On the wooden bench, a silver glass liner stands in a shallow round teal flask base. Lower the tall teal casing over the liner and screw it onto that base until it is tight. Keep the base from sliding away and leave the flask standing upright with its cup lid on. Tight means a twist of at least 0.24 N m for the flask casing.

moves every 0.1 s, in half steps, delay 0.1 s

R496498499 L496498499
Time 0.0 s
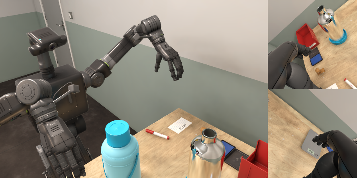C530 R447618358500600500562500422096t515488623i521606624m504606625r487607622l472604602e359601369 L528606463500600500438500578096t515512623i521394624m504394625r487393622l472396602e495586553

R496492499 L496492501
R496478501e500484502 L496478501e493476503
R495462503e499466506 L496460501e489454504
R496448501e499452508 L496446501e487440504
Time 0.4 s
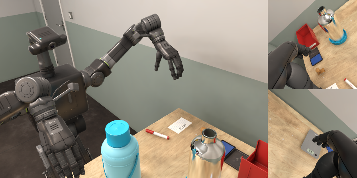C530 R447615358499600500562500422096t515488623i521606624m504606625r487607622l472604602e359600369 L528603464499600500438500578096t515512623i521394624m504394625r487393622l472396602e494585553

R496446499e500450508 L496444501e490440500
R498446500e501452506 L496446499e492442500
R498448500e501452506 L498448498e492444500
R498456500e499456504 L498454498e494450501
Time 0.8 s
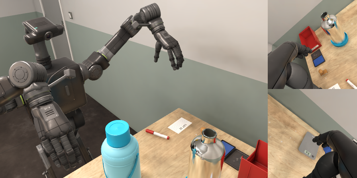C530 R446604358500600500562500422096t515488623i521606624m504606625r487607622l472604602e359590370 L528592464499600500438500578096t515512623i521394624m504394625r487393622l472396602e492572553

R498458498e499458504 L498456500e496454501
R498460498e500460502 L496458499e498456502
R498460500e500460502 L498460500e498456502
R496468499e496464499 L498468498e500460502
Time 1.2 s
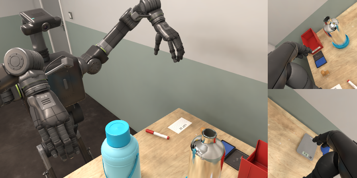C530 R447596358499600500562500422096t515488623i521606624m504606625r487607622l472604602e359581371 L528583464499600500438500578096t515512623i521394624m504394625r487393622l472396602e491562553

R496482499e496478497 L496482499e501474504
L496492499
hold
hold
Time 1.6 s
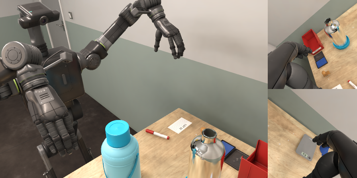C530 R447593358499600500562500422096t515488623i521606624m504606625r487607622l472604602e359577371 L528581463499600500438500578096t515512623i521394624m504394625r487393622l472396602e491557554

hold
hold
R494480499503494493500 L489518504492498500500
R492460499507488485500 L480544506482496501500
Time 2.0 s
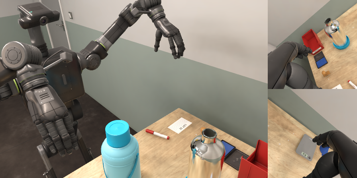C530 R447593358500600500563500422096t515488623i521606624m504606625r487607622l472604602e359577371 L528581463500600500437500578096t515512623i521394624m504394625r487393622l472396602e491557554

R489440496508482477500 L472566507471496503500
R486428497511478472500 L465576503465496503500
R487424495512476470500 L459576492462494507500
R487426491512474470500 L455574481463496511500
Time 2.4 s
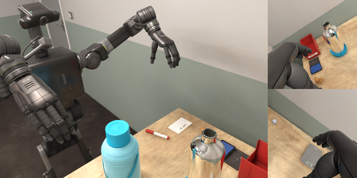C530 R446581357515598508572494431096t515488623i521606624m504606625r487607622l472604602e354577370 L523595464498598479435515574096t515512623i521394624m504394625r487393622l472396602e495574564

R490426490512474470500 L453564469464496516500
R490430490514476470500 L453558459466496520500
R491440492511480476500 L452548450467496522500
R491456496508486481500 L450540444469496523500
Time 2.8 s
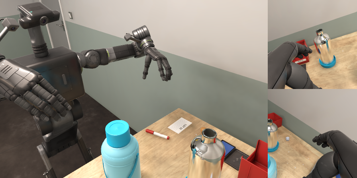C530 R445566356533592520581484443096t515488623i521606624m504606625r487607622l472604602e351578370 L514607456488588455430525567096t515512623i521394624m504394625r487393622l472396602e502609563

R492474500504492491500 L447530435473494525500
L448522431474494528500
L449512423476494530500e523544441
R498498500 L449506415476492532500
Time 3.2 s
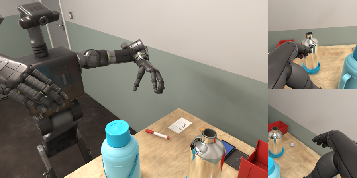C530 R444562356537590524583481447096t515488623i521606624m504606625r487607622l472604602e351578370 L503613442475575439423523559096t515512623i521394624m504394625r487393622l472396602e503617559

L446498406477492534500
L447492404482492533500
L447484402483490534500
R496498501 L446480406486490532500
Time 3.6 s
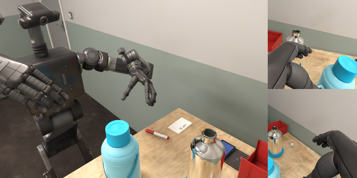C530 R445562356537590524583481447096t515488623i521606624m504606625r487607622l472604602e351578370 L493612423463558427416512552096t515512623i521394624m504394625r487393622l472396602e507634536

L456480422489490526500
L468484445492492519500
L483490472496496509500
hold
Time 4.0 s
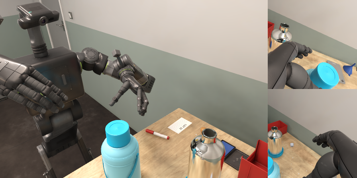C530 R444562356537590524582481447096t515488623i521606624m504606625r487607622l472604602e351578370 L485609408459546421411501546096t515512623i521394624m504394625r487393622l472396602e506641512

hold
hold
L500498502
hold
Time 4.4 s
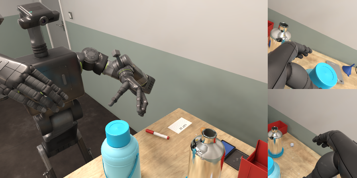C530 R444562356537590524583481447096t515488623i521606624m504606625r487607622l472604602e351578370 L485608408459545421411500546096t515512623i521394624m504394625r487393622l472396602e506641510

hold
R497496504 L498496502
hold
hold
hold
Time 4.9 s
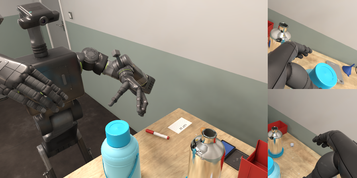C530 R444562356537590524582481447096t515488623i521606624m504606625r487607622l472604602e351578370 L485608408459546421411500546096t515512623i521394624m504394625r487393622l472396602e506641510

hold
R498498502 L494512487
L488528469
L482538456
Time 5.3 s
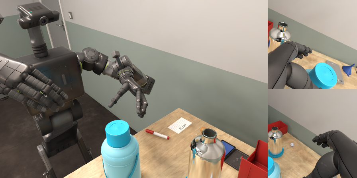C530 R444562356537590524583481447096t515488623i521606624m504606625r487607622l472604602e351578370 L484610406459546421411500546096t515512623i521394624m504394625r487393622l472396602e505642509

L479538451
L475536448
L473532450
L477524459
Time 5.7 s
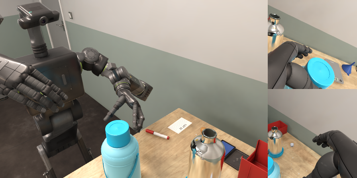C530 R444562356537590524583481447096t515488623i521606624m504606625r487607622l472604602e351578370 L480618396459546421412500547096t515512623i521394624m504394625r487393622l472396602e501647502

L483516472
L490508488
L496502497
L500498502
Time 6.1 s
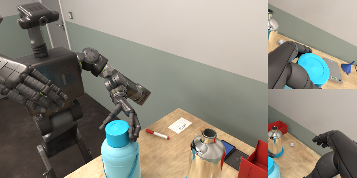C530 R444562356537590524582481447096t515488623i521606624m504606625r487607622l472604602e351578370 L477621390459546421411500547096t515512623i521394624m504394625r487393622l472396602e498650497

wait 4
L499496504
hold
hold
hold
Lt500496501i500505501m500505500r500505500l500503502
hold
Li500505501m500505500r500505500l500503502
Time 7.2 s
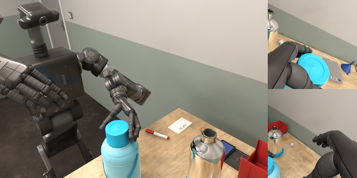C530 R444562356537590524582481447096t515488623i521606624m504606625r487607622l472604602e351578370 L477621390459546421411500547096t515511623i521396625m504395625r487394622l472396603e498650497

Lt500493500i500506500m500505500r500505500l500504502
Lm500505500r500505500
Lt500495500i500504500m500505500r500505500l500503501
Lt500494500i500505500m500505500r500505500
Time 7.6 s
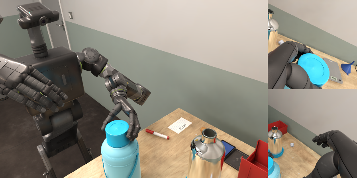C530 R444562356537590524583481447096t515488623i521606624m504606625r487607622l472604602e351578370 L477621390459546421411500546085t515503624i521404625m504402625r488402622l472401605e498650497

Lt500494500i500505500m500505500r500505500
Lt500494500i500504500m500505500r500505500l500504502
Lt500498500i500501500m500501500r500501500l501507503
Lt500490501i500503500m500501500r500501500
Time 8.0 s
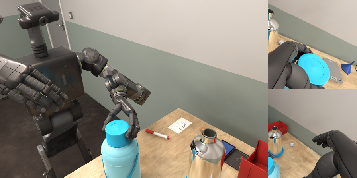C530 R444562356537590524583481447096t515488623i521606624m504606625r487607622l472604602e351578370 L477621390459546421411501546077t515499624i521409625m504407625r488407621l472405607e498650497

Lt500481501i500508501m500503500r500502500
Lt501477500i500510501m500506500r500503500
Li500511501r500504500
L500492502t500479499i500512500m500507500l500501501
L500478502
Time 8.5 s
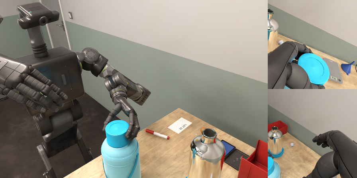C530 R444562356537590524583481447096t515488623i521606624m504606625r487607622l472604602e351578370 L477621390459546421411501547074t516496625i521408626m504406625r487406621l473410609e498650497

L499458504500498500500e512474482
L501438504t501479499e515462472
L504416503500494500500e516450458
L508400501500490500500e514438446
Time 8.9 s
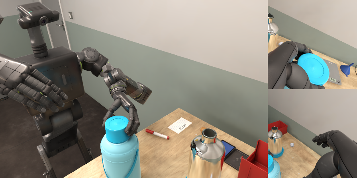C530 R444562356537590524583481447096t515488623i521606624m504606625r487607622l472604602e351578370 L477614390459546421411500546074t515497624i521409625m504407625r487406621l473412609e500645493

L512388502500486500500e514426439
L514386503500484500500e511418441
L516386503500480500500
L520386502498476500500
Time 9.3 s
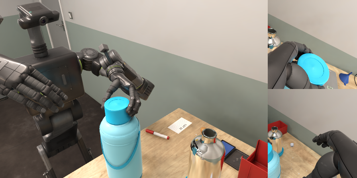C530 R444562356537590524582481447096t515488623i521606624m504606625r487607622l472604602e351578370 L480594390466546418407500538074t515497624i521409625m504407625r487406621l473412609e502631482

L524386503498474500500
L528390501500472500500
L533390500500472500500e490400466
Re502498500 L539394499500470498500e489400473
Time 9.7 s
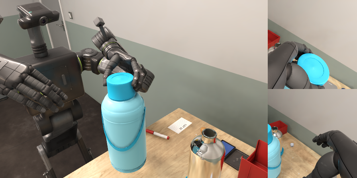C530 R444562356537590524582481447096t515488623i521606624m504606625r487607622l472604602e351578370 L485571390481545413402500521074t515497624i521409625m504407625r487406621l473412609e501613472

L547398501498470498500e485408481
L555404500498468500500e482412486
L567412499498468500500
L578424496500470500500
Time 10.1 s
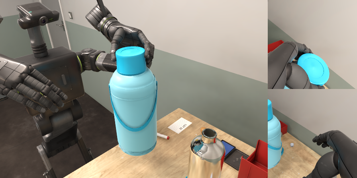C530 R444562356537590524582481447096t515488623i521606624m504606625r487607622l472604602e351578370 L495551388500545411400500500074t515497624i521409625m504407625r487406621l473412609e498594467

L588438496500472500500
L594454496498474500500
L603468495498474498500
L607480494498476498500
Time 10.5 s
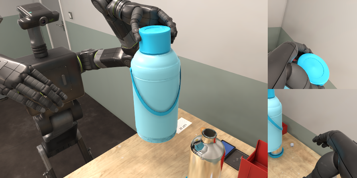C530 R444562356537590524582481447096t515488623i521606624m504606625r487607622l472604602e351578370 L513539387517546413402500481074t515497624i521409625m504407625r487406621l473412609e495581467

L609492494498480500500
L609500492498484500500
L601504495498488500500
L586508496500492498500
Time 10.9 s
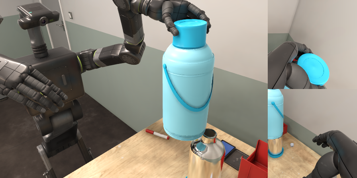C530 R444562356537590524582481447096t515488623i521606624m504606625r487607622l472604602e351578370 L536536385529546416406500467074t515497624i521409625m504407625r487406621l473412609e493576467

L566508496498494498500
L551506498t502479499i499511500r501505501l499498500
L533504500
L514500503500500500500
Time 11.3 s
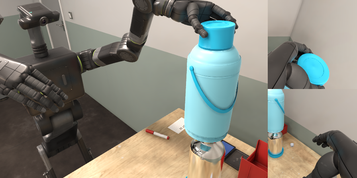C530 R444562356537590524583481447096t515488623i521606624m504606625r487607622l472604602e351578370 L551538383533545417407500463074t515497624i521409625m504407625r487406621l473411609e491573466

Li500511501r501503500l500501500
hold
hold
hold
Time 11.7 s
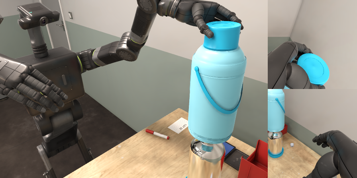C530 R444562356537590524582481447096t515488623i521606624m504606625r487607622l472604602e351578370 L553539383533545417407500463074t516496624i521409625m504407625r488406622l472411609e490572466

hold
L499514504
L499532504e525532509
L499546504500498500500
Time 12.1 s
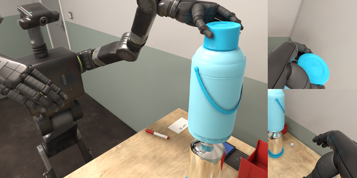C530 R444562356537590524582481447096t515488623i521606624m504606625r487607622l472604602e351578370 L553539383533545417407501463074t516496624i521409625m504407625r488406622l472412609e491573466

L499552504
L500556502502496500500
L498554502502494500500
L496552501500494500500
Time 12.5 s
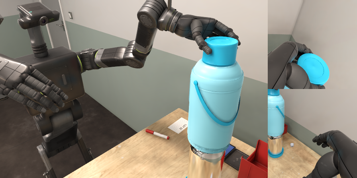C530 R444562356537590524583481447096t515488623i521606624m504606625r487607622l472604602e351578370 L553550383535546418408501461074t516496624i521409625m504407625r488406622l472412609e497583468

L496554499500492500500
L498556500502490500500
L498562500502488500500t500479499r500504500
L498574500500484500500e506542501
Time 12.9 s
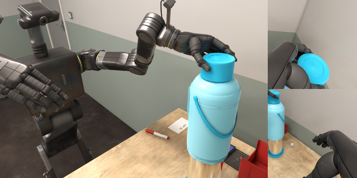C530 R444562356537590524583481447096t515488623i521606624m504606625r487607622l472604602e351578370 L553562383540546421410501456074t516496624i521409625m504407625r488406622l472412609e499592469

L498586500500478500500
L496592501500472500500
L494592499500470500500
L494592499500466500500
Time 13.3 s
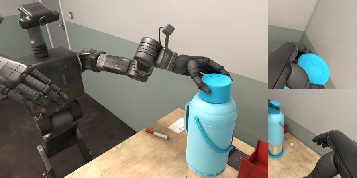C530 R444562356537590524583481447096t515488623i521606624m504606625r487607622l472604602e351578370 L553579382551546427418501443074t515496624i521409625m504407625r487406621l472412609e499601468

L496590499500464502500
L496586501500462502500
L496580501502462500500
L496562501502468500500
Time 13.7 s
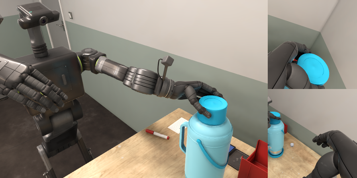C530 R444562356537590524583481447096t515488623i521606624m504606625r487607622l472604602e351578370 L553598382567547442434500425074t515496624i521409625m504407625r487406621l472411609e494609462

L498542502500476500500
L497520504500486500500
hold
hold
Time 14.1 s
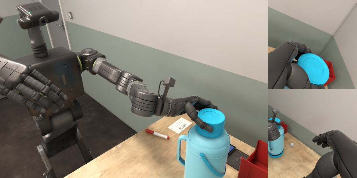C530 R444562356537590524583481447096t515488623i521606624m504606625r487607622l472604602e351578370 L553608382576547454448501415074t515496624i521409625m504407625r487406621l472411609e487610455

hold
hold
hold
L501500504
L503502505498500500500
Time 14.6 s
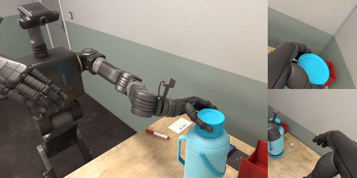C530 R444562356537590524582481447096t515488623i521606624m504606625r487607622l472604602e351578370 L553608382576547455449501414074t515496624i521409625m504407625r487406621l472411609e487610455

L505504507
L503504507
L501506504e502496502
L499506504
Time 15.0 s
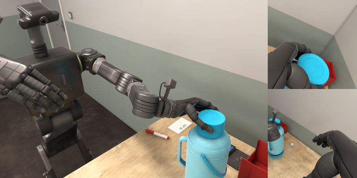C530 R444562356537590524582481447096t515488623i521606624m504606625r487607622l472604602e351578370 L554610383576547455449501414074t515496624i521409625m504407625r487406621l472411609e487611455

L499506504
L497508504
hold
hold
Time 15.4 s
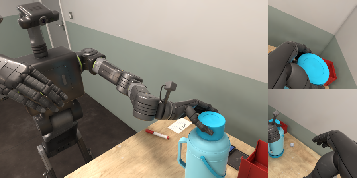C530 R444562356537590524583481447096t515488623i521606624m504606625r487607622l472604602e351578370 L554612383576546455449501414074t515496624i521409625m504407625r487406621l472411609e488611456

L499496504
hold
hold
hold
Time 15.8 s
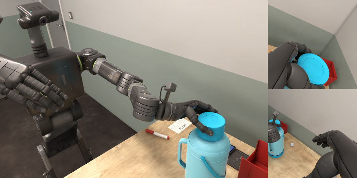C530 R444562356537590524583481447096t515488623i521606624m504606625r487607622l472604602e351578370 L554612383576546455449501414074t515496624i521409625m504407625r487406621l472411609e488611456

L499496504500500502500
hold
hold
hold
hold
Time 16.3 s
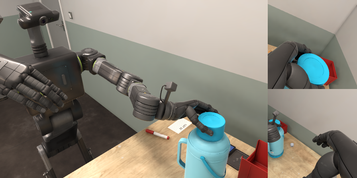C530 R444562356537590524582481447096t515488623i521606624m504606625r487607622l472604602e351578370 L554612383576547455449500414074t515496624i521409625m504407625r487406621l472411609e487611456

hold
L499498506
hold
hold
hold
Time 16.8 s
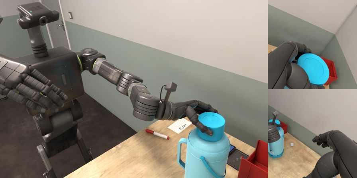C530 R444562356537590524582481447096t515488623i521606624m504606625r487607622l472604602e351578370 L554612383576547455449500414074t515496624i521409625m504407625r487406621l472411609e488611456

hold
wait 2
L497502504
L497508504
hold
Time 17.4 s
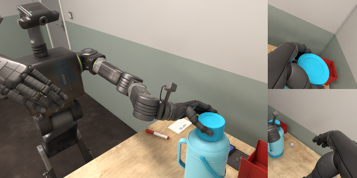C530 R444562356537590524582481447096t515488623i521606624m504606625r487607622l472604602e351578370 L554613383576547455449500414074t515496624i521409625m504407625r487406621l472411609e488611456

L499506504
hold
hold
L499504504500500500500
hold
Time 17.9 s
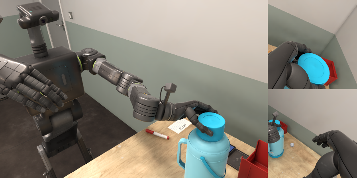C530 R444562356537590524582481447096t515488623i521606624m504606625r487607622l472604602e351578370 L554613383576547455449501414074t516496624i521409626m504407625r488406621l472411609e488612456

hold
L497498504
L497492504
L498490502
L499492504500500500500
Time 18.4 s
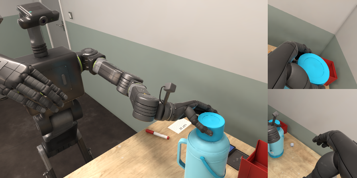C530 R444562356537590524583481447096t515488623i521606624m504606625r487607622l472604602e351578370 L554613383576547455449501414074t516496624i521409625m504407625r488406621l472411609e488612456

L499494504
hold
hold
hold
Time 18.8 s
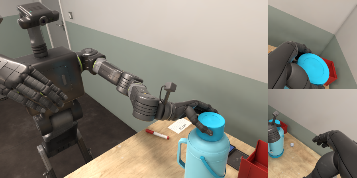C530 R444562356537590524583481447096t515488623i521606624m504606625r487607622l472604602e351578370 L554612383576547455449501414074t515496624i521409625m504407625r487406621l472411609e488611456

hold
L499496504500500498500
hold
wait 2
L499498504500500502500
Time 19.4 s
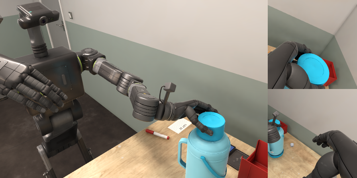C530 R444562356537590524582481447096t515488623i521606624m504606625r487607622l472604602e351578370 L554612383577546455449502414074t515496624i521409625m504407625r487406621l472411609e488611456

hold
Lt499479499
hold
hold
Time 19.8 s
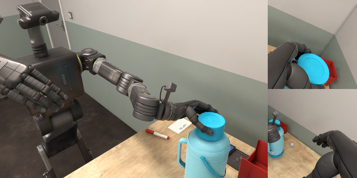C530 R444562356537590524583481447096t515488623i521606624m504606625r487607622l472604602e351578370 L554612383576547455449501414074t515496624i521409625m504407625r487406621l472411609e488611456

hold
hold
hold
hold
Lt501479499
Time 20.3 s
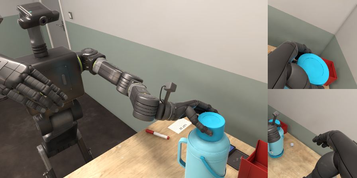C530 R444562356537590524582481447096t515488623i521606624m504606625r487607622l472604602e351578370 L554612383576547455449501414074t514496624i521409626m504407625r487406621l472411609e488611456

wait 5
Lt502479499m500507499
hold
L499496506498500502500
hold
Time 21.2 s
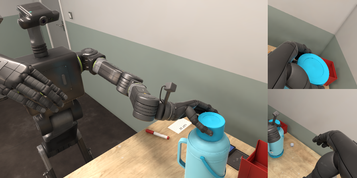C530 R444562356537590524582481447096t515488623i521606624m504606625r487607622l472604602e351578370 L554612383576547455449501414074t515497624i521409626m504407625r487406621l472411609e488611456

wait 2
Lt501481500i500510501m500506500
L497498504500500498500t501483500
Lt501484500i500509500m500505500
Lt501484500
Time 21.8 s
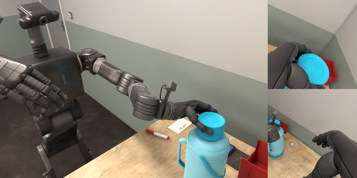C530 R444562356537590524582481447096t515488623i521606624m504606625r487607622l472604602e351578370 L554612383576547455449500414074t515497624i521409626m504407625r487406621l472411609e488611456

Lt501485500i500508500
Li500507501
L499496504
hold
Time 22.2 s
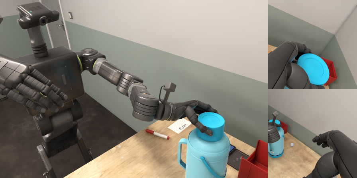C530 R444562356537590524582481447096t515488623i521606624m504606625r487607622l472604602e351578370 L554612383576546455449501414074t515497624i521409625m504407625r487407621l472411609e488612456

Lt501486500
hold
hold
hold
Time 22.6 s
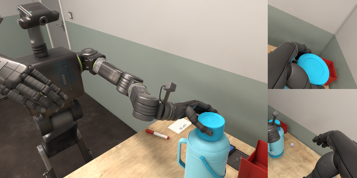C530 R444562356537590524582481447096t515488623i521606624m504606625r487607622l472604602e351578370 L554612383576546455449501414074t515497624i521409626m504407625r487407621l472411609e488611456

hold
L499496504500500498500
hold
hold
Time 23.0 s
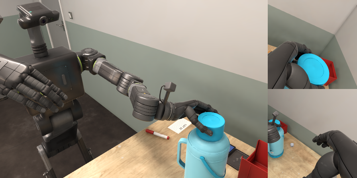C530 R444562356537590524582481447096t515488623i521606624m504606625r487607622l472604602e351578370 L554612383576546455449501414074t515497624i521409626m504407625r487407621l472411609e488611456

hold
hold
hold
hold
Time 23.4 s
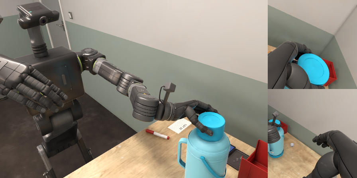C530 R444562356537590524582481447096t515488623i521606624m504606625r487607622l472604602e351578370 L554612383577546455449501414074t515497624i521409626m504407625r487407621l472411609e488612456

hold
L497500504
L497504504
L499506504
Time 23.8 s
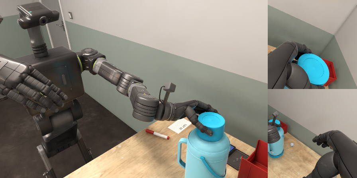C530 R444562356537590524582481447096t515488623i521606624m504606625r487607622l472604602e351578370 L554612383577546455449501414074t515497624i521409626m504407625r487407621l472411609e488612456

L499506504
hold
hold
hold
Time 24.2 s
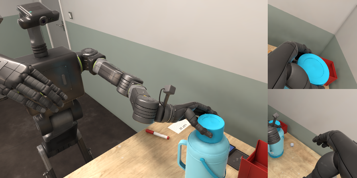C530 R444562356537590524582481447096t515488623i521606624m504606625r487607622l472604602e351578370 L554614383577546455449501414074t515497624i521409626m504407625r487407621l472411609e488613456

hold
L499506504t502474499i500513500m501507500r500505501
L499516504t503458494i500522499m501512499r500507501
L499524504t504451490i500526498m501514498r500508501
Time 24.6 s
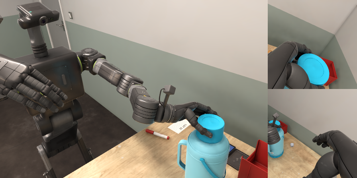C530 R444562356537590524582481447096t515488623i521606624m504606625r487607622l472604602e351578370 L554614383577546455449501414074t515497624i521409626m504407625r487407622l472411609e488613456

L499522504500502502500t504450489i500527498m500515498r500507500l500503501
L501518506502514502500t503451489
L503516507502530502500m500516498
L505516507500548502500r500508501
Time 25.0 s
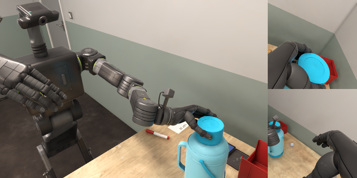C530 R443562356537590524582480447096t515488623i521606624m504606625r487607622l472604602e351578370 L554617383575545452446502416072t518495624i522409626m505407625r488407622l472412610e489616458

L507516507499558504500e563544595
L507516507499564504500t499452488i498528497l501501500e560536603
L507516507501564504500e550528599
L507516505501566504500e541522595
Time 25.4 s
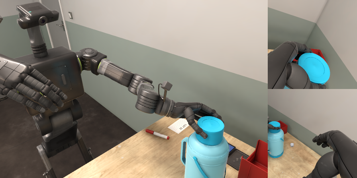C530 R444562356537590524582481447096t515488623i521606624m504606625r487607622l472604602e351578370 L554617383553546429419502441072t519495624i522409625m505407625r488407622l473413610e501623475

L507516505501566504500e534514588
L507516505500566502500t498452489i498528498r500507500l500502500e529506583
L507516505500566502500e525494570
L507516503501564504500
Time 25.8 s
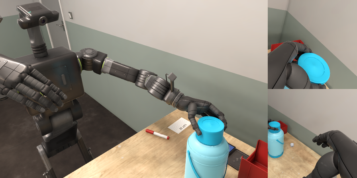C530 R444562356537590524582480447096t515488623i521606624m504606625r487607622l472604602e351578370 L553617382517546413402503482072t519495624i522409625m505407625r488407622l473413609e508625492

L507516503501562504500t497452489r500508500l501500500
L507516503502558502500
L507516503502554502500
L510516502504554503500
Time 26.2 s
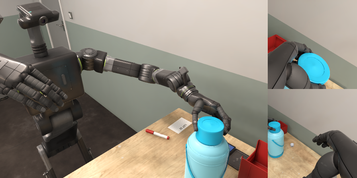C530 R444562356537590524582481447096t515488623i521606624m504606625r487607622l472604602e351578370 L553617382479546414403503525072t518495624i522409625m505407625r488407621l473412609e512621500

L510516502504554503500t496452489
L508516500502554502500
L506516501502546502500
L500516500502534500500
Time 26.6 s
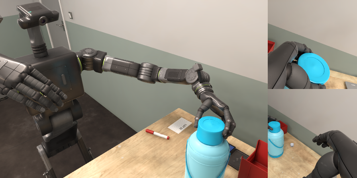C530 R444562356537590524582480447096t515488623i521606624m504606625r487607622l472604602e351578370 L553617383449546427419502558072t518495624i522409625m505407625r488407621l473412609e510616490

L498516502502520500500
hold
L501514506t495451489r501508500
hold
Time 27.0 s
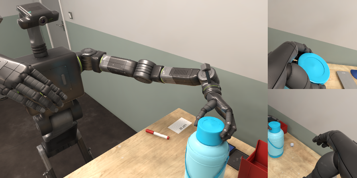C530 R444562356537590524582481447096t515488623i521606624m504606625r487607622l472604602e351578370 L553617383438546436429502571072t518495624i522409625m505407625r488407621l473412609e506609480

hold
L501510504t496465495i499520499m500511499r500506501
L499506504t498490500i500506500m500503500r500502500
L499500506t500501500i500499500m500499500r500499500l500499500
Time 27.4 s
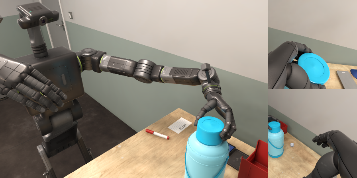C530 R444562356537590524582481447096t515488623i521606624m504606625r487607622l472604602e351578370 L553617383438546437429502571073t518496624i522409625m505407625r488407622l473412609e507609480

L497496506t500501500i500498500m500499500r500499500l500501500
L497494506t500501500i500498500m500498500r500498500l500497500
L497494506500498500500t500501500i500498500m500498500r500497500
L499494506500492500500t500505500i499494500m500494500r500494500l500493498
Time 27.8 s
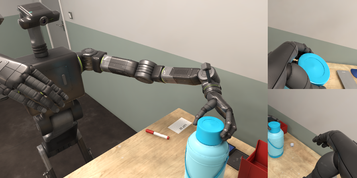C530 R444562356537590524583481447096t515488623i521606624m504606625r487607622l472604602e351578370 L553617383438547437429501571078t518499624i522407625m505405625r488405621l473411609e507609481

L497496506502484500500t498512499i499491500m499489500r500489500l499490496
L495498503504470501500t498514498i499492500l499488494
L495500503504458499500t498509499i500494499r499494500
L491500502505450497500t499502500i500497499l500495497
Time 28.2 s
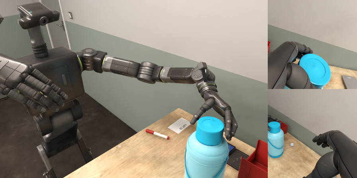C530 R444562356537590524583481447096t515488623i521606624m504606625r487607622l472604602e351578370 L553617383448548429419500559096t516512623i521397625m505395625r488394622l473400605e510615489

L489498502507448497500l499496498e511504547
L488496500509444498500i500497499l499496498e504502521
L490498498513438498500
L492498499516428499500i500496499
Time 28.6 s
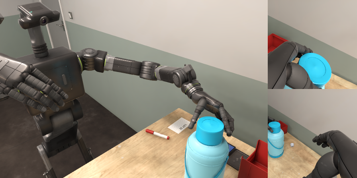C530 R444562356537590524583481447096t515488623i521606624m504606625r487607622l472604602e351578370 L553618383478554418403500525096t515512623i521397625m504394625r487393622l472396603e512617499

L493496497518418499500i500498499
L493494497520412502500
L493496495519410506500
L494496497517410507500e436450366
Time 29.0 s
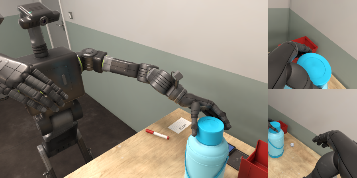C530 R444562356537590524583481447096t515488623i521606624m504606625r487607622l472604602e351578370 L554618383523564426405500470096t515512623i521394624m504394625r487393622l472396602e509615487

L493498497515416507500
L492496500509430506500
L493500503505450505500
L497498506502474502500
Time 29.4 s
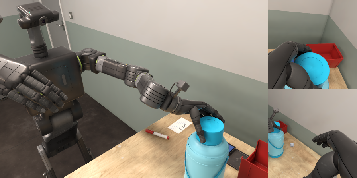C530 R444562356537590524583481447096t515488623i521606624m504606625r487607622l472604602e351578370 L554618382551570449429500430096t515512623i521394624m504394625r487393622l472396602e496606463

hold
hold
hold
hold
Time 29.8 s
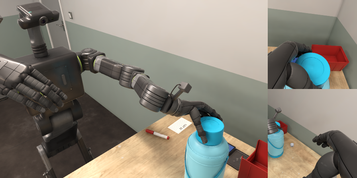C530 R444562356537590524582481447096t515488623i521606624m504606625r487607622l472604602e351578370 L554618383555570456438500422096t515512623i521394624m504394625r487393622l472396602e490603458

hold
hold
L497500504
hold
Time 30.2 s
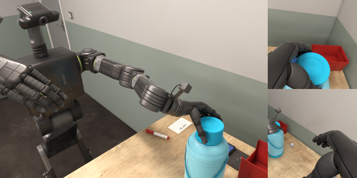C530 R444562356537590524582481447096t515488623i521606624m504606625r487607622l472604602e351578370 L554618383555570456437500422096t515512623i521394624m504394625r487393622l472396602e490603458

hold
hold
Lt500498500i500505501m500502500r500502500l500501501
Lt500495501i500510501m500506500r500505500l500503502
Lt500494501i500509501
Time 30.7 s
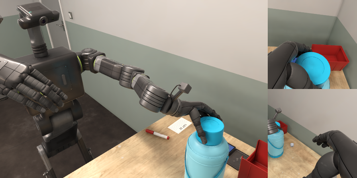C530 R444562356537590524582481447096t515488623i521606624m504606625r487607622l472604602e351578370 L554618383555570456437500422096t515512623i521395624m504394625r487393622l472396602e490603458

Lt500491501i500507500m500506500r500505500l500503501
Li500506500m500506500r500505500l500503502
Lt500494500i500506500m500506500r500505500
Lt500495500i500507500m500506500r500505500l500499500
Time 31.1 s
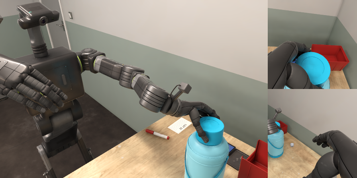C530 R444562356537590524582481447096t515488623i521606624m504606625r487607622l472604602e351578370 L554618383555571456437500422083t515502624i521407625m504402625r487400622l472400605e490603458

Lt500495500i500502500m500506500r500505500l500501501
Li500504500m500501500r500506500l501503501
Lt500476500i499513500m500505500r500509500l501508504
Lt502459495i499523499m500511500l500510504
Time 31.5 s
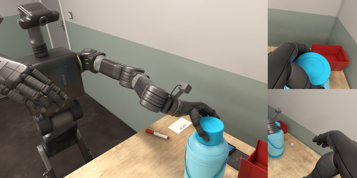C530 R444562356537590524583481447096t515488623i521606624m504606625r487607622l472604602e351578370 L554618383555571456438500422076t515499624i521410625m504406625r487407622l472403606e490603458

Lt503450490i499527498m500514499
Li499527498r501507500l500504501
L497506504t503451490i499529497m500516499l500503500
L499516504e500502498
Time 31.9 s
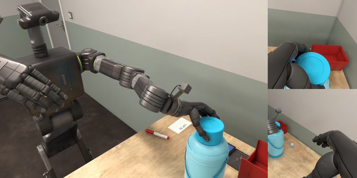C530 R444562356537590524582481447096t515488623i521606624m504606625r487607622l472604602e351578370 L554618383555570456437500422073t516496625i521410625m504406625r487407621l472412609e490603458

L501518504500510500500i499530497
L501518504500526502500
L506518503501552504500
L507518505501572504500t499452490
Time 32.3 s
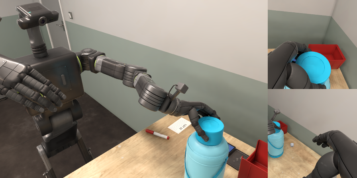C530 R443562356537590524582480447096t515488623i521606624m504606625r487607622l472604602e351578370 L554619383551570449429501430073t518496625i522410625m505406625r488408621l472414609e494605462

L507516505499584504500e569536611
L506518503499588504500e555526606
L506518503502588502500t498452490
L506518501502588502500
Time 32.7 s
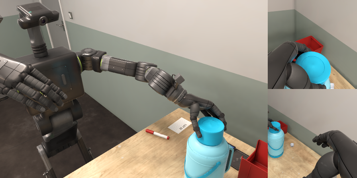C530 R444562356537590524582480447096t515488623i521606624m504606625r487607622l472604602e351578370 L553619382515571431402501479073t518496625i522410625m505406625r488408621l472414609e507610482

L506518501502584502500
L506518501501576504500t497452489
L506518499502568502500
L504518499502562502500
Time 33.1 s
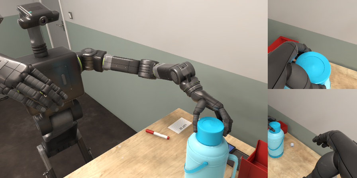C530 R444562356537590524582480447096t515488623i521606624m504606625r487607622l472604602e351578370 L553619383480571432404501529073t518496625i522410625m505406625r488408621l472414609e511612492

L504516499502556502500
L502516498502548502500
L500516500502530500500t496452490m500516499r500508500
L500516502502514500500
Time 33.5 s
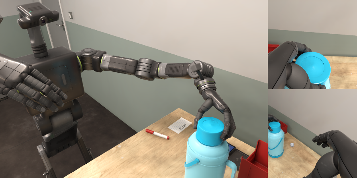C530 R444562356537590524582481447096t515488623i521606624m504606625r487607622l472604602e351578370 L553619382454570446424501565073t518496624i522410625m505407625r488408621l472414609e508608483

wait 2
Lt498454492i499528498m501515499
L500512502t497477499i500514500m500507500r500504500
L499506504t500501500i499500500m499500500r500499500
L497500504i500499500m500499500l500499500
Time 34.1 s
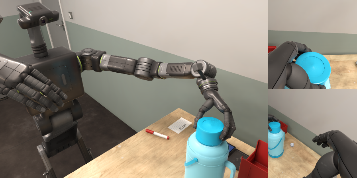C530 R444562356537590524582481447096t515488623i521606624m504606625r487607622l472604602e351578370 L552619383453570447426501568074t517497624i522410625m505407625r488408621l472414609e507606481

L497496504t500501500i500498500m500498500r500498500l500498500
L497494506t500501500i500498500m500498500r500498500l500498500
L497494506500498500500t500502500i500497500m500497500r500496500l500498500
L497496504500492500500t499509500i499492500m500492500r500492500l500491497
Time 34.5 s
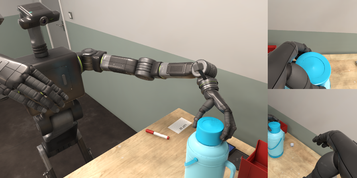C530 R444562356537590524583481447096t515488623i521606624m504606625r487607622l472604602e351578370 L553619383452571448427500568079t518500624i522408625m505405625r488406621l472412609e507606481

L495498503500484500500t498512499i499491500m500490500r500491500l500487495
L495498503500470500500i499492500r500493500l501489495
L495498505500456500500i500494499r500494500l500492496
L493498503500440500500m499499500
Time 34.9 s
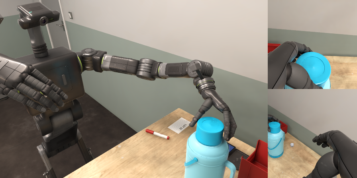C530 R444562356537590524583481447096t515488623i521606624m504606625r487607622l472604602e351578370 L553619383459571443419500559096t516511623i521397625m505395625r488397621l472400605e509609486

L493498503500432500500
L492496500498424502500
L492496500498416502500
L492496499498412500500
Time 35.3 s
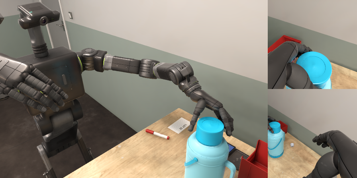C530 R444562356537590524583481447096t515488623i521606624m504606625r487607622l472604602e351578370 L553619383488571431402500517096t516513623i521394624m504394625r488393621l472396602e511611492

L493496497500410500500
L494496497500410500500
L493496497500410500500e433464383
L492498500500420500500
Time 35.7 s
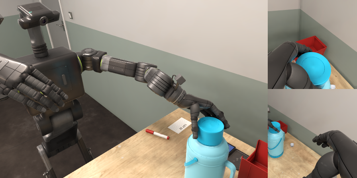C530 R444562356537590524583481447096t515488623i521606624m504606625r487607622l472604602e351578370 L554619383530570436409500458096t516513623i521394624m504394625r488393621l472396602e505609478

L494496501500436500500
L495498503502460500500
L497498506502482500500
hold
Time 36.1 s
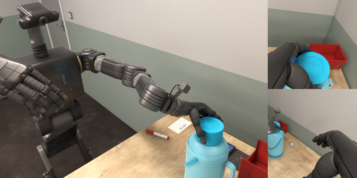C530 R444562356537590524582481447096t515488623i521606624m504606625r487607622l472604602e351578370 L554618382555570455436500423096t516513623i521394624m504394625r488393621l472396602e492603459

hold
hold
hold
hold
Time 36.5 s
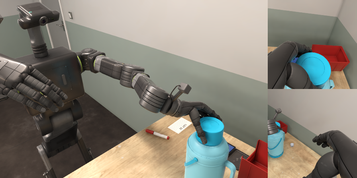C530 R444562356537590524582481447096t515488623i521606624m504606625r487607622l472604602e351578370 L554619383556570456438500422096t516513623i521394624m504394625r488393621l472396602e491602458

hold
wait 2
Lt499490501i500509501m500505500r500506500l500504502
L499498504
Lt500492501i500507501m500505500r500505500l500504502
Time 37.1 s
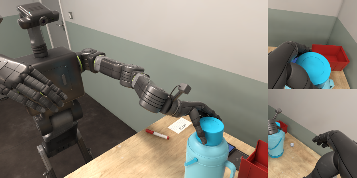C530 R444562356537590524582481447096t515488623i521606624m504606625r487607622l472604602e351578370 L554619383556571456438500422096t515510623i521397625m504395625r488394621l472397603e491602458

Lt500494500i500505500m500505500r500505500l500505502
Lt500494500i500505500m500505500r500506500l500506502
Lt500494500m500505500r500506500l500505502
Lt500499500i500499500m500505500r500506500l500506501
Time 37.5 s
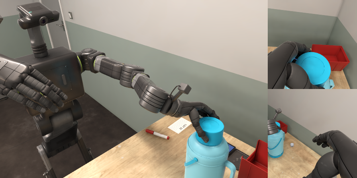C530 R444562356537590524582481447096t515488623i521606624m504606625r487607622l472604602e351578370 L554619383556571456438500422080t515500624i521406625m504402625r488402621l473408608e491602458

Li500499500m500505500r500506500l499503500
Lm500501500r500506500
Lt500481500i500510501m500503500r500502500l499494498
Lt502462496i499519500m500508500r500504500
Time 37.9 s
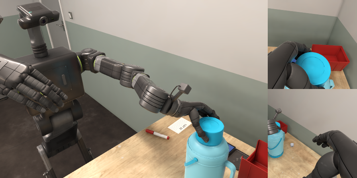C530 R444562356537590524583481447096t515488623i521606624m504606625r487607622l472604602e351578370 L554619383556571456438500422079t515500624i521406625m504406625r488408621l473417611e491602458

Lt503448489i499526499m500513499r500507500
L499502504m500514499
L499512504t503449488i500526498m501515499l499497499
L499518504500506500500r501508501
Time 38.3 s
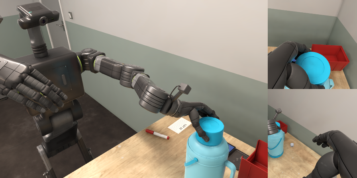C530 R444562356537590524582481447096t515488623i521606624m504606625r487607622l472604602e351578370 L554619383556571456438500422074t516496624i521409625m503406625r487408621l473414610e491602458

L501518504500520502500
L505518505500540502500
L507516505500564502500
L507516505502580502500t499451488i498527498r500508500e572534613
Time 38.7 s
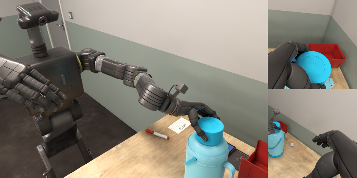C530 R443562356537590524582480447096t515488623i521606624m504606625r487607622l472604602e351578370 L553619383550570449428501431073t518496624i523409625m505406625r488407621l473414610e497606465

L507516505502586502500
L507518503501586504500
L508518501501588504500
L506518501502586502500
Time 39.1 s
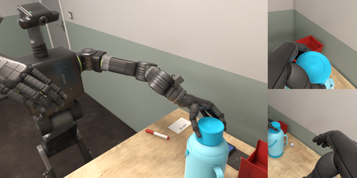C530 R444562356537590524582480447096t515488623i521606624m504606625r487607622l472604602e351578370 L553619383515571431402501480073t518496624i522409625m505406625r488408621l473414610e509611485

L506518501500578502500t498450488
L506518499500572502500
L506516499502566502500
L504516499502560502500
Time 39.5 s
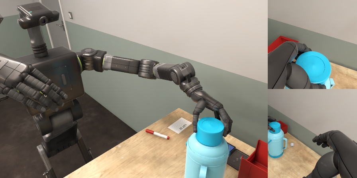C530 R444562356537590524582480447096t515488623i521606624m504606625r487607622l472604602e351578370 L553619383476571434406501535073t518496624i522409625m505406625r488408621l473414610e511612492

L504516499502554500500t497450488r501508501
L500516498500538500500
hold
hold
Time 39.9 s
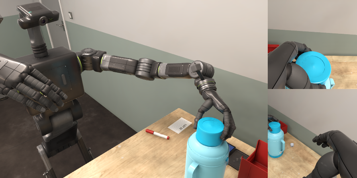C530 R444562356537590524582481447096t515488623i521606624m504606625r487607622l472604602e351578370 L553619383454571446425501566073t518496624i522409625m505406625r488408621l473414610e508607483

Lt496450488r501507500
L500516500
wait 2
L500510502t496471497i499515500m500509500r500504500l500499500
L500506502t500497500i500501500m500501500r500501500l500499500
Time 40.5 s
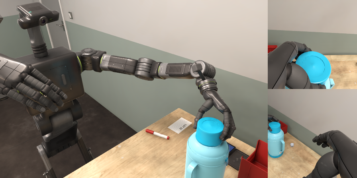C530 R444562356537590524582481447096t515488623i521606624m504606625r487607622l472604602e351578370 L552619383453571447425501567073t518496624i522409625m505406625r488408621l473414610e508607482

L497500504t500501500i500499500m500499500r500499500
L497496504t500501500i500498500m500498500r500498500l500499500
L497494506t500501500i500498500m500498500r500497500l500498499
Lt500501500i500497500m500497500r500497500l500497499
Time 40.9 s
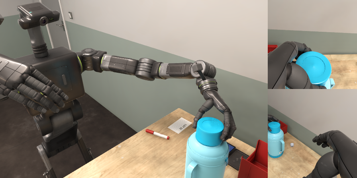C530 R445562356537590524583481447096t515488623i521606624m504606625r487607622l472604602e351578370 L553620383453571447426500567079t518500624i522407625m505405625r488406621l473413610e508607483

L497494504500494500500t499508499i499493500m500493500r500493500l499491497
L495496503500484500500t498511499i499490499m500490500r500488500l499487495
L495498503500468500500t498512498i499491499l500490496e517514542
L493500503500456500500t498507499l500492496
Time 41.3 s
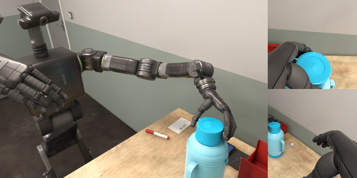C530 R444562356537590524583481447096t515488623i521606624m504606625r487607622l472604602e351578370 L553619383457571444421500561096t517509623i522398625m505396625r488396621l472403606e509608485

L493498503500442500500t499502500m499499500r499499500l500494497
L491498502500432502500e505510517
L490496500498424502500
L490498498498418500500
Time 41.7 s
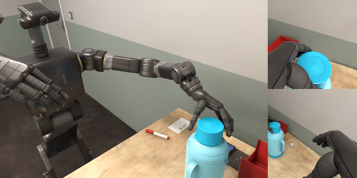C530 R444562356537590524583481447096t515488623i521606624m504606625r487607622l472604602e351578370 L553619383484571432403500523096t516513623i521394624m504394625r487393621l472396603e512610493

L493496497500414500500
L493496497500412500500
L494496497500410500500e450474397
L492498499500410500500
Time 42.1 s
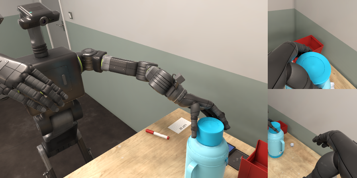C530 R444562356537590524583481447096t515488623i521606624m504606625r487607622l472604602e351578370 L553619383525571434406500465096t516512623i521394624m504394625r487393621l472396602e508610483

L492496500500420500500
L492498500500438500500
L495498503500460500500
hold
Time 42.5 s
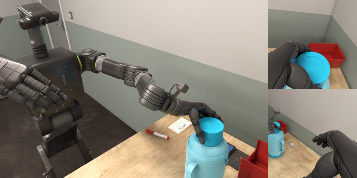C530 R444562356537590524582481447096t515488623i521606624m504606625r487607622l472604602e351578370 L553619382554570453434500425096t516512623i521394624m504394625r487393621l472396602e495604462

L499500506502494502500
L501500506
hold
Lt499497501i500508501m500504500r500504500l500502501
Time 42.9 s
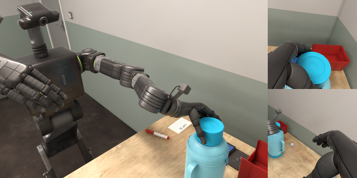C530 R444562356537590524582481447096t515488623i521606624m504606625r487607622l472604602e351578370 L554619383556571456438500422096t516512623i521394624m504394625r487393621l472396602e491602458

Lt499495501i500509501m500505500r500506500l500503502
Li500508501m500506500r500506500
Lt500495500i500506500m500506500r500506500
Lt500494500i500506500m500506500r500506500l500503502
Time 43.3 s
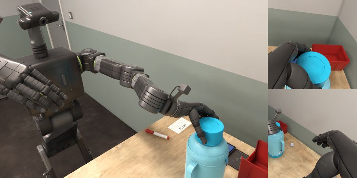C530 R444562356537590524582481447096t515488623i521606624m504606625r487607622l472604602e351578370 L553619383555571456438500422091t515507624i521404625m504399625r487399621l472399604e491602458

Lt500494500i500501500m500506500r500506500l500503502
Lt500494500i500498500m500505500r500506500
Lt500494500m500505500r500506500l500503502
Lt500494500m500501500r500506500l500505502
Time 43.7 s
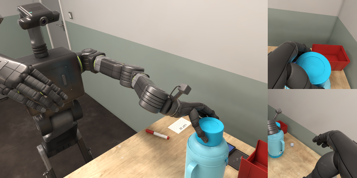C530 R444562356537590524583481447096t515488623i521606624m504606625r487607622l472604602e351578370 L554619383555571456438500422080t515500624i521405625m504405625r487407621l472403606e491602458

Lt500490501i500506501m500503500r500502500l500506502
Lt501471499i499516501m500508500r500504501
Lt503455493i499524500m500514500r501507501l500502501
L499500504t503451490i499525499m500516499r501508500
L499508504i499526499m501516499l500501501
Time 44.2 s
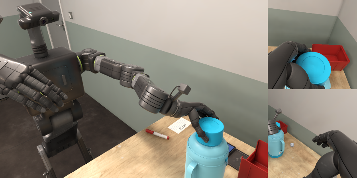C530 R444562356537590524582481447096t515488623i521606624m504606625r487607622l472604602e351578370 L553619383555571456438500422075t515497625i521408626m504406625r487408622l472409608e491602458

L499518504498504500500t503451489
L501518504500516500500r501508500
L503518505500534502500t500452489m500517499
L507516503500556502500e567530586
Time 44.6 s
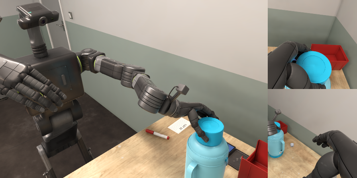C530 R443562356537590524582480447096t515488623i521606624m504606625r487607622l472604602e351578370 L553619383554570454435501424074t518496625i522408626m505406625r488408621l472410609e493604461

L507516505499574504500
L507516505502586502500
L507518503502588502500
L508518501501588504500
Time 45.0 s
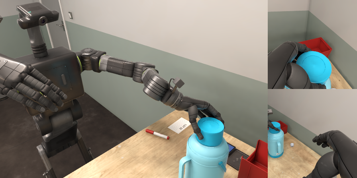C530 R444562356537590524583480447096t515488623i521606624m504606625r487607622l472604602e351578370 L553619383528571435408501461074t518496625i522408626m504406625r488408621l472410609e506609479

L506518501499586504500t497452489r500508501e526510568
L506518499500580502500
L506518499500576502500
L506518499502570502500
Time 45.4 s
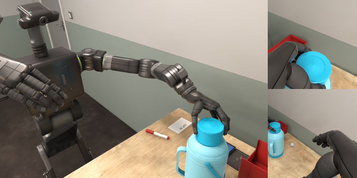C530 R444562356537590524582480447096t515488623i521606624m504606625r487607622l472604602e351578370 L553620383488571431402501518074t518496625i522408626m504406625r488408621l472410609e512611493

L505516497502562502500
L505516497502558502500
L502516498500542502500t496452489r501508500
L498516500500520500500
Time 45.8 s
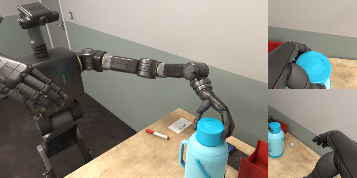C530 R444562356537590524582480447096t515488623i521606624m504606625r487607622l472604602e351578370 L553620383459571443419501559074t518496625i522408626m504406625r487409622l472410609e510608487

hold
hold
hold
L498510500t496467496i499516500m501510499r501505500
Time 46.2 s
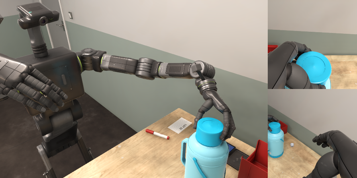C530 R444562356537590524583481447096t515488623i521606624m504606625r487607622l472604602e351578370 L553620383454570446425501566074t517496625i522408626m504407625r488409621l472410609e508607484

L498506502t499492500i500504500m500502500r500501500
L497500504t500501500i500499500m500499500r500499500l500499500
L497496506t500501500i500498500m500499500r500499500l500498499
L497494504t500501500i500498500m500498500r500498500l500498499
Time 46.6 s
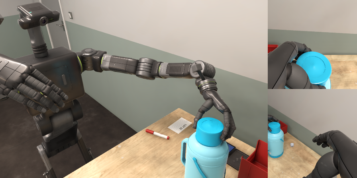C530 R444562356537590524583481447096t515488623i521606624m504606625r487607622l472604602e351578370 L553620383454571447425501566078t517499624i522407625m504405625r488408621l472409609e508607484

Lt500501500i500498500m500498500r500497500l500497499
L495494503500494500500t499508499i499494500m500493500r500493500l499491496
L497496504500484500500t499512499i499492500m500490500r500489500l500491496
L497498504500470500500t499512499r500492500l499488494
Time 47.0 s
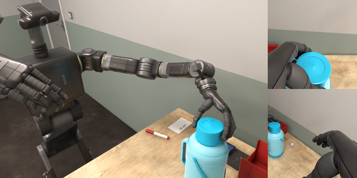C530 R444562356537590524582481447096t515488623i521606624m504606625r487607622l472604602e351578370 L553619383455571446423500564088t517504624i522402625m504400625r488402621l472406607e509607485

L495500503500456500500t499506499i500495499r500494500l499490495
L491502502500442500500i500497499r500496500l499493497e510520532
L489498502500434502500t499500500m500499500l500496498e499530508
L490496500500424502500r500499500
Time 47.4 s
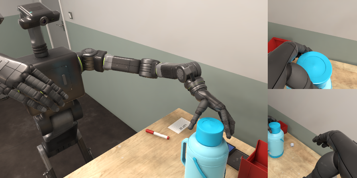C530 R444562356537590524583481447096t515488623i521606624m504606625r487607622l472604602e351578370 L553620383475571435407500536096t516513623i521395624m504394625r487393621l472397603e512611493

L492496499500416500500
L493496497498412500500
L492496499498412500500
L494496499500410500500
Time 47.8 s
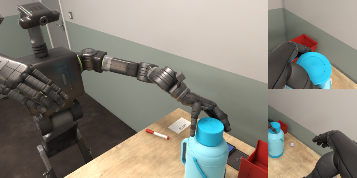C530 R444562356537590524583481447096t515488623i521606624m504606625r487607622l472604602e351578370 L553619383515571431402500479096t515513623i521394624m504394625r487393621l472396602e509613487

L494498499500410500500
L492496499500422500500e427456389
L492498499502438500500e426450407
L495496503502460500500
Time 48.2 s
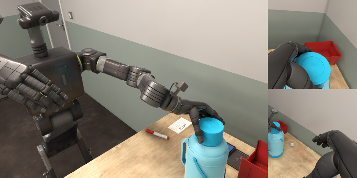C530 R444562356537590524583481447096t515488623i521606624m504606625r487607622l472604602e351578370 L554619383550570449428500430096t515513623i521394624m504394625r487393621l472396602e498608466

L497498506502482500500
hold
hold
hold
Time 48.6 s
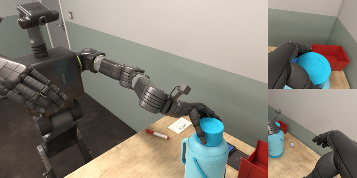C530 R444562356537590524582481447096t515488623i521606624m504606625r487607622l472604602e350578370 L554619383556571456438501422096t515513623i521394624m504394625r487393621l472396602e491603458

Lt500497501i500503501m500504500r500504500l500502501
Lt500495501i500505501m500505500r500506500l500504502
Lm500505500l500504502
Lt500495501i500506500m500506500r500505500l500505503
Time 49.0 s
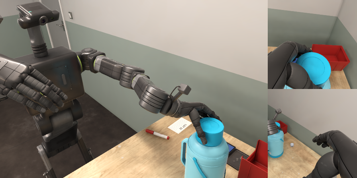C530 R444562356537590524582481447096t515488623i521606624m504606625r487607622l472604602e350578370 L554619383556571456438501422096t515509624i521399625m504398625r488398621l473401605e491603458

Lt500494500i500505500m500505500r500506500l500505502
Lt500494500i500505500m500505500r500506500l500505502
Lt500495500i500505500m500505500r500506500l500502501
Lt500495500i500505500m500505500r500506500l500505502
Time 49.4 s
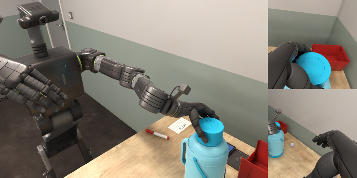C530 R444562356537590524582481447096t515488623i521606624m504606625r487607622l472604602e350578370 L554619383555571456438501422082t515502624i521405625m504404625r488405621l473407608e491603458

Lt500494500i500505500m500505500r500506500l500508501
Lt500499500i500501500m500501500r500505500l500503501
Lt500480501i500510501m500505500r500503500
L497498504t502461497i499519500m500510500r500505500
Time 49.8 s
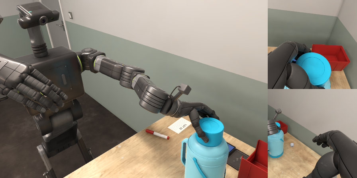C530 R444562356537590524583481447096t515488623i521606624m504606625r487607622l472604602e351578370 L554619383555571456438501422078t515501624i521408625m504407625r488409621l473412609e491603458

L497500504t503449491i499526499m500514499r500507500l500499500
L499510504
L499518504498502500500t502451490i499527498m500515499r501508500l500501500
L501520504500516502500
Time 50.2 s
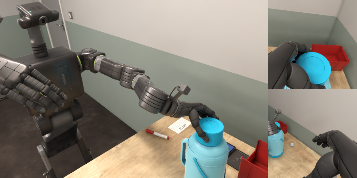C530 R444562356537590524582481447096t515488623i521606624m504606625r487607622l472604602e351578370 L554619383556570456437501422074t517497625i522409625m504407625r487409621l472410609e491604458

L503520505500534502500
L507522505499558504500t499452490
L507526505499572504500e570540603
L507532505501570504500t500451489i498527498e557532598
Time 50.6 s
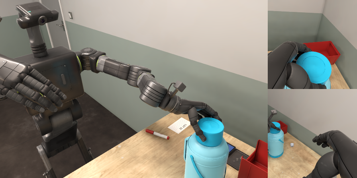C530 R444562356537590524582480447096t515488623i521606624m504606625r487607622l472604602e351578370 L553620383542570442418501443074t519497625i522409625m505407625r488409621l473412609e499609468

L506540503502560502500
L504546501501552504500
L506552499501550504500
L506558499503548507500
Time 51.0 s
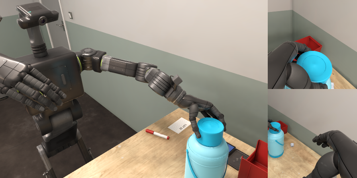C530 R443561357537590524582480447096t515488623i521606624m504606625r487607622l472604602e351578370 L553620383517569430402503480073t522496625i523408625m505407625r488409621l473412609e508613484

L507560497505548507500
L507558497507550507500t495453490m499515499
L507556495507550507500
L507554495507548507500
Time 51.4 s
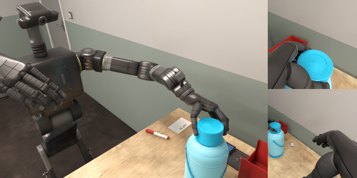C530 R443561357537590524582480447096t515488623i521606624m504606625r487607622l472604602e351578370 L553621384493569428401504513073t528495624i523408625m505406625r488409621l473412609e511615493

L505552495507548507500
L505552493507550507500
L503550493507552505500
L503550493509550506500
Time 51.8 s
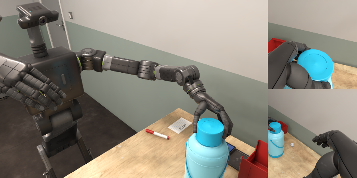C530 R443561357537590524582480447096t515488623i521606624m504606625r487607622l472604602e351578370 L553622384471569434410504544072t530495624i523408625m504407624r488410621l472412609e511614493

L501550494509546506500
L499548494507532505500
L496548497
hold
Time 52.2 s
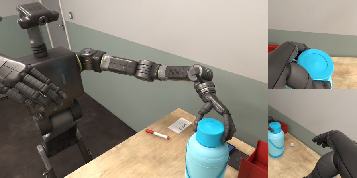C530 R443562356537590524582480447096t515488623i521606624m504606625r487607622l472604602e351578370 L553622383456570443423504564072t532494624i523408625m504407624r488410621l473412609e509611485

hold
L496548499509506506500
L498548500509510506500
L498546500509516504500
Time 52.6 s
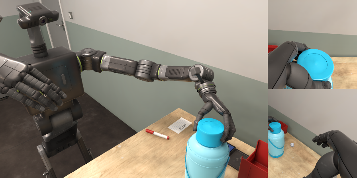C530 R443561357537590524582480447096t515488623i521606624m504606625r487607622l472604602e351578370 L553622383455569444425504566072t532494624i523408625m504407624r488410621l473412609e508610484

L500546498509520504500
L496546499509520504500
L494546501509516506500
hold
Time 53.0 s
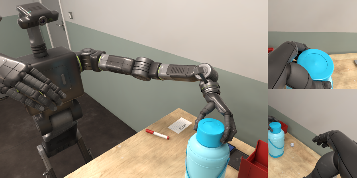C530 R443561357537590524582480447096t515488623i521606624m504606625r487607622l472604602e351578370 L553622383450570449431505573072t532494624i522408625m504407624r487410621l473412609e505604477

hold
L493546503509504504500
hold
hold
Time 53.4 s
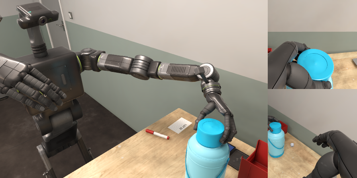C530 R443561357537590524582480447096t515488623i521606624m504606625r487607622l472604602e351578370 L553622383449570450433505574072t532494624i523408625m504407624r488410621l473412609e503601474

hold
hold
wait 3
L498536502t493460493i498523499m500512500
L499524504t495483500i499510501m500505500r500503500
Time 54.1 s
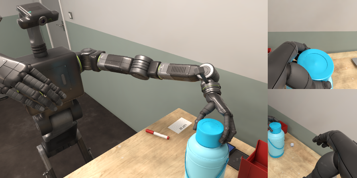C530 R443561356537590524582480447096t515488623i521606624m504606625r487607622l472604602e351578370 L553622383449570450433504574072t532494624i523408625m504407624r488410621l473412609e503601474

L499512504t500501500i500499500m500500501r500499500e488476479
L499502504t500501500m500499500r500499500l500499500e484470479
L497496506t500501500i499498500m500499500r500498500l500498500e485470481
L495490507t499500500i500498500m500498500r500498500l500497499e489476484
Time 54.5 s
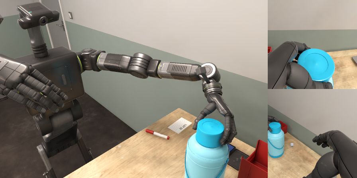C530 R444562356537590524583481447096t515488623i521606624m504606625r487607622l472604602e351578370 L553623383448571452434501575077t533498624i523406625m505405625r488409621l472411609e501597471

L493486507t499503500i500496500m500496500r500495500l500496498e489482492
L495478505500498500500t491511500i499492500m500491500r500491500l500492497e500494502
L501468506500494500500t487515499m500490500r500487501l499486494e525524529
L504462509500490500500t487511499i498494499e536546547
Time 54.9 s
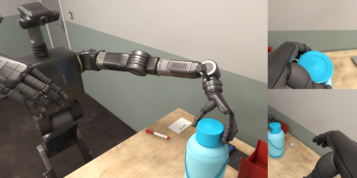C530 R444562356537590524582481447096t515488623i521606624m504606625r487607622l472604602e351578370 L553619383448571452433500574092t527505624i523399625m504398625r488401621l473406607e499593469

Re502498500 L503450517500484500500t492504499i499497499e538546556
L501432525500478500500t496500500l500496498
L491424535500476500500t498499500
L477424545498474502500t498500500
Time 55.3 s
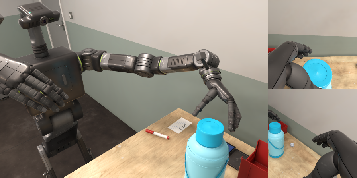C530 R445562356537590524583481447096t515488623i521606624m504606625r487607622l472604602e351577370 L555609386454571447424500565096t517513623i521395624m504394625r488393622l472396603e507601480

L460436560498480502500
L442452572498488500500
L433470575500496500500
L434482569
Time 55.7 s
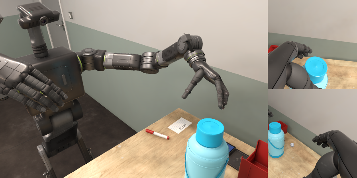C530 R444562356537590524583481447096t515488623i521606624m504606625r487607622l472604602e350577370 L547598398462571441416501555096t515513623i521395624m504393625r488393622l472395602e513605497

L450488550
L473494523
hold
hold
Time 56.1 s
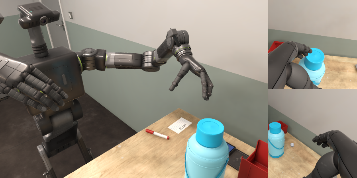C530 R444562356537590524583481447096t515488623i521606624m504606625r487607622l472604602e351577370 L540596407462571441416501555096t515513623i521395624m504393625r488393622l472395602e515609509

hold
hold
L495496503
hold
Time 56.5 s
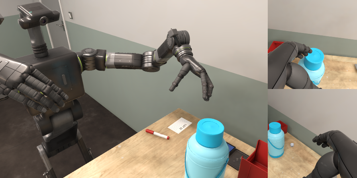C530 R444562356537590524583481447096t515488623i521606624m504606625r487607622l472604602e351578370 L540596406461571441417500555096t515513623i521395624m504393625r488393622l472395602e515609509

hold
hold
hold
hold
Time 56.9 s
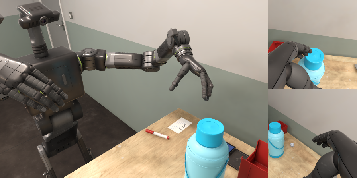C530 R444562356537590524583481447096t515488623i521606624m504606625r487607622l472604602e351577370 L540596406461571441417500555096t515513623i521395624m504393625r488393622l472395602e515609509

hold
hold
hold
hold
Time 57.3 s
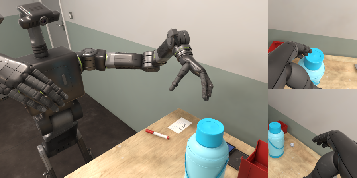C530 R444562356537590524583481447096t515488623i521606624m504606625r487607622l472604602e351577370 L539596406461571441417500555096t515513623i521395624m504393625r488393622l472395602e515609509

done
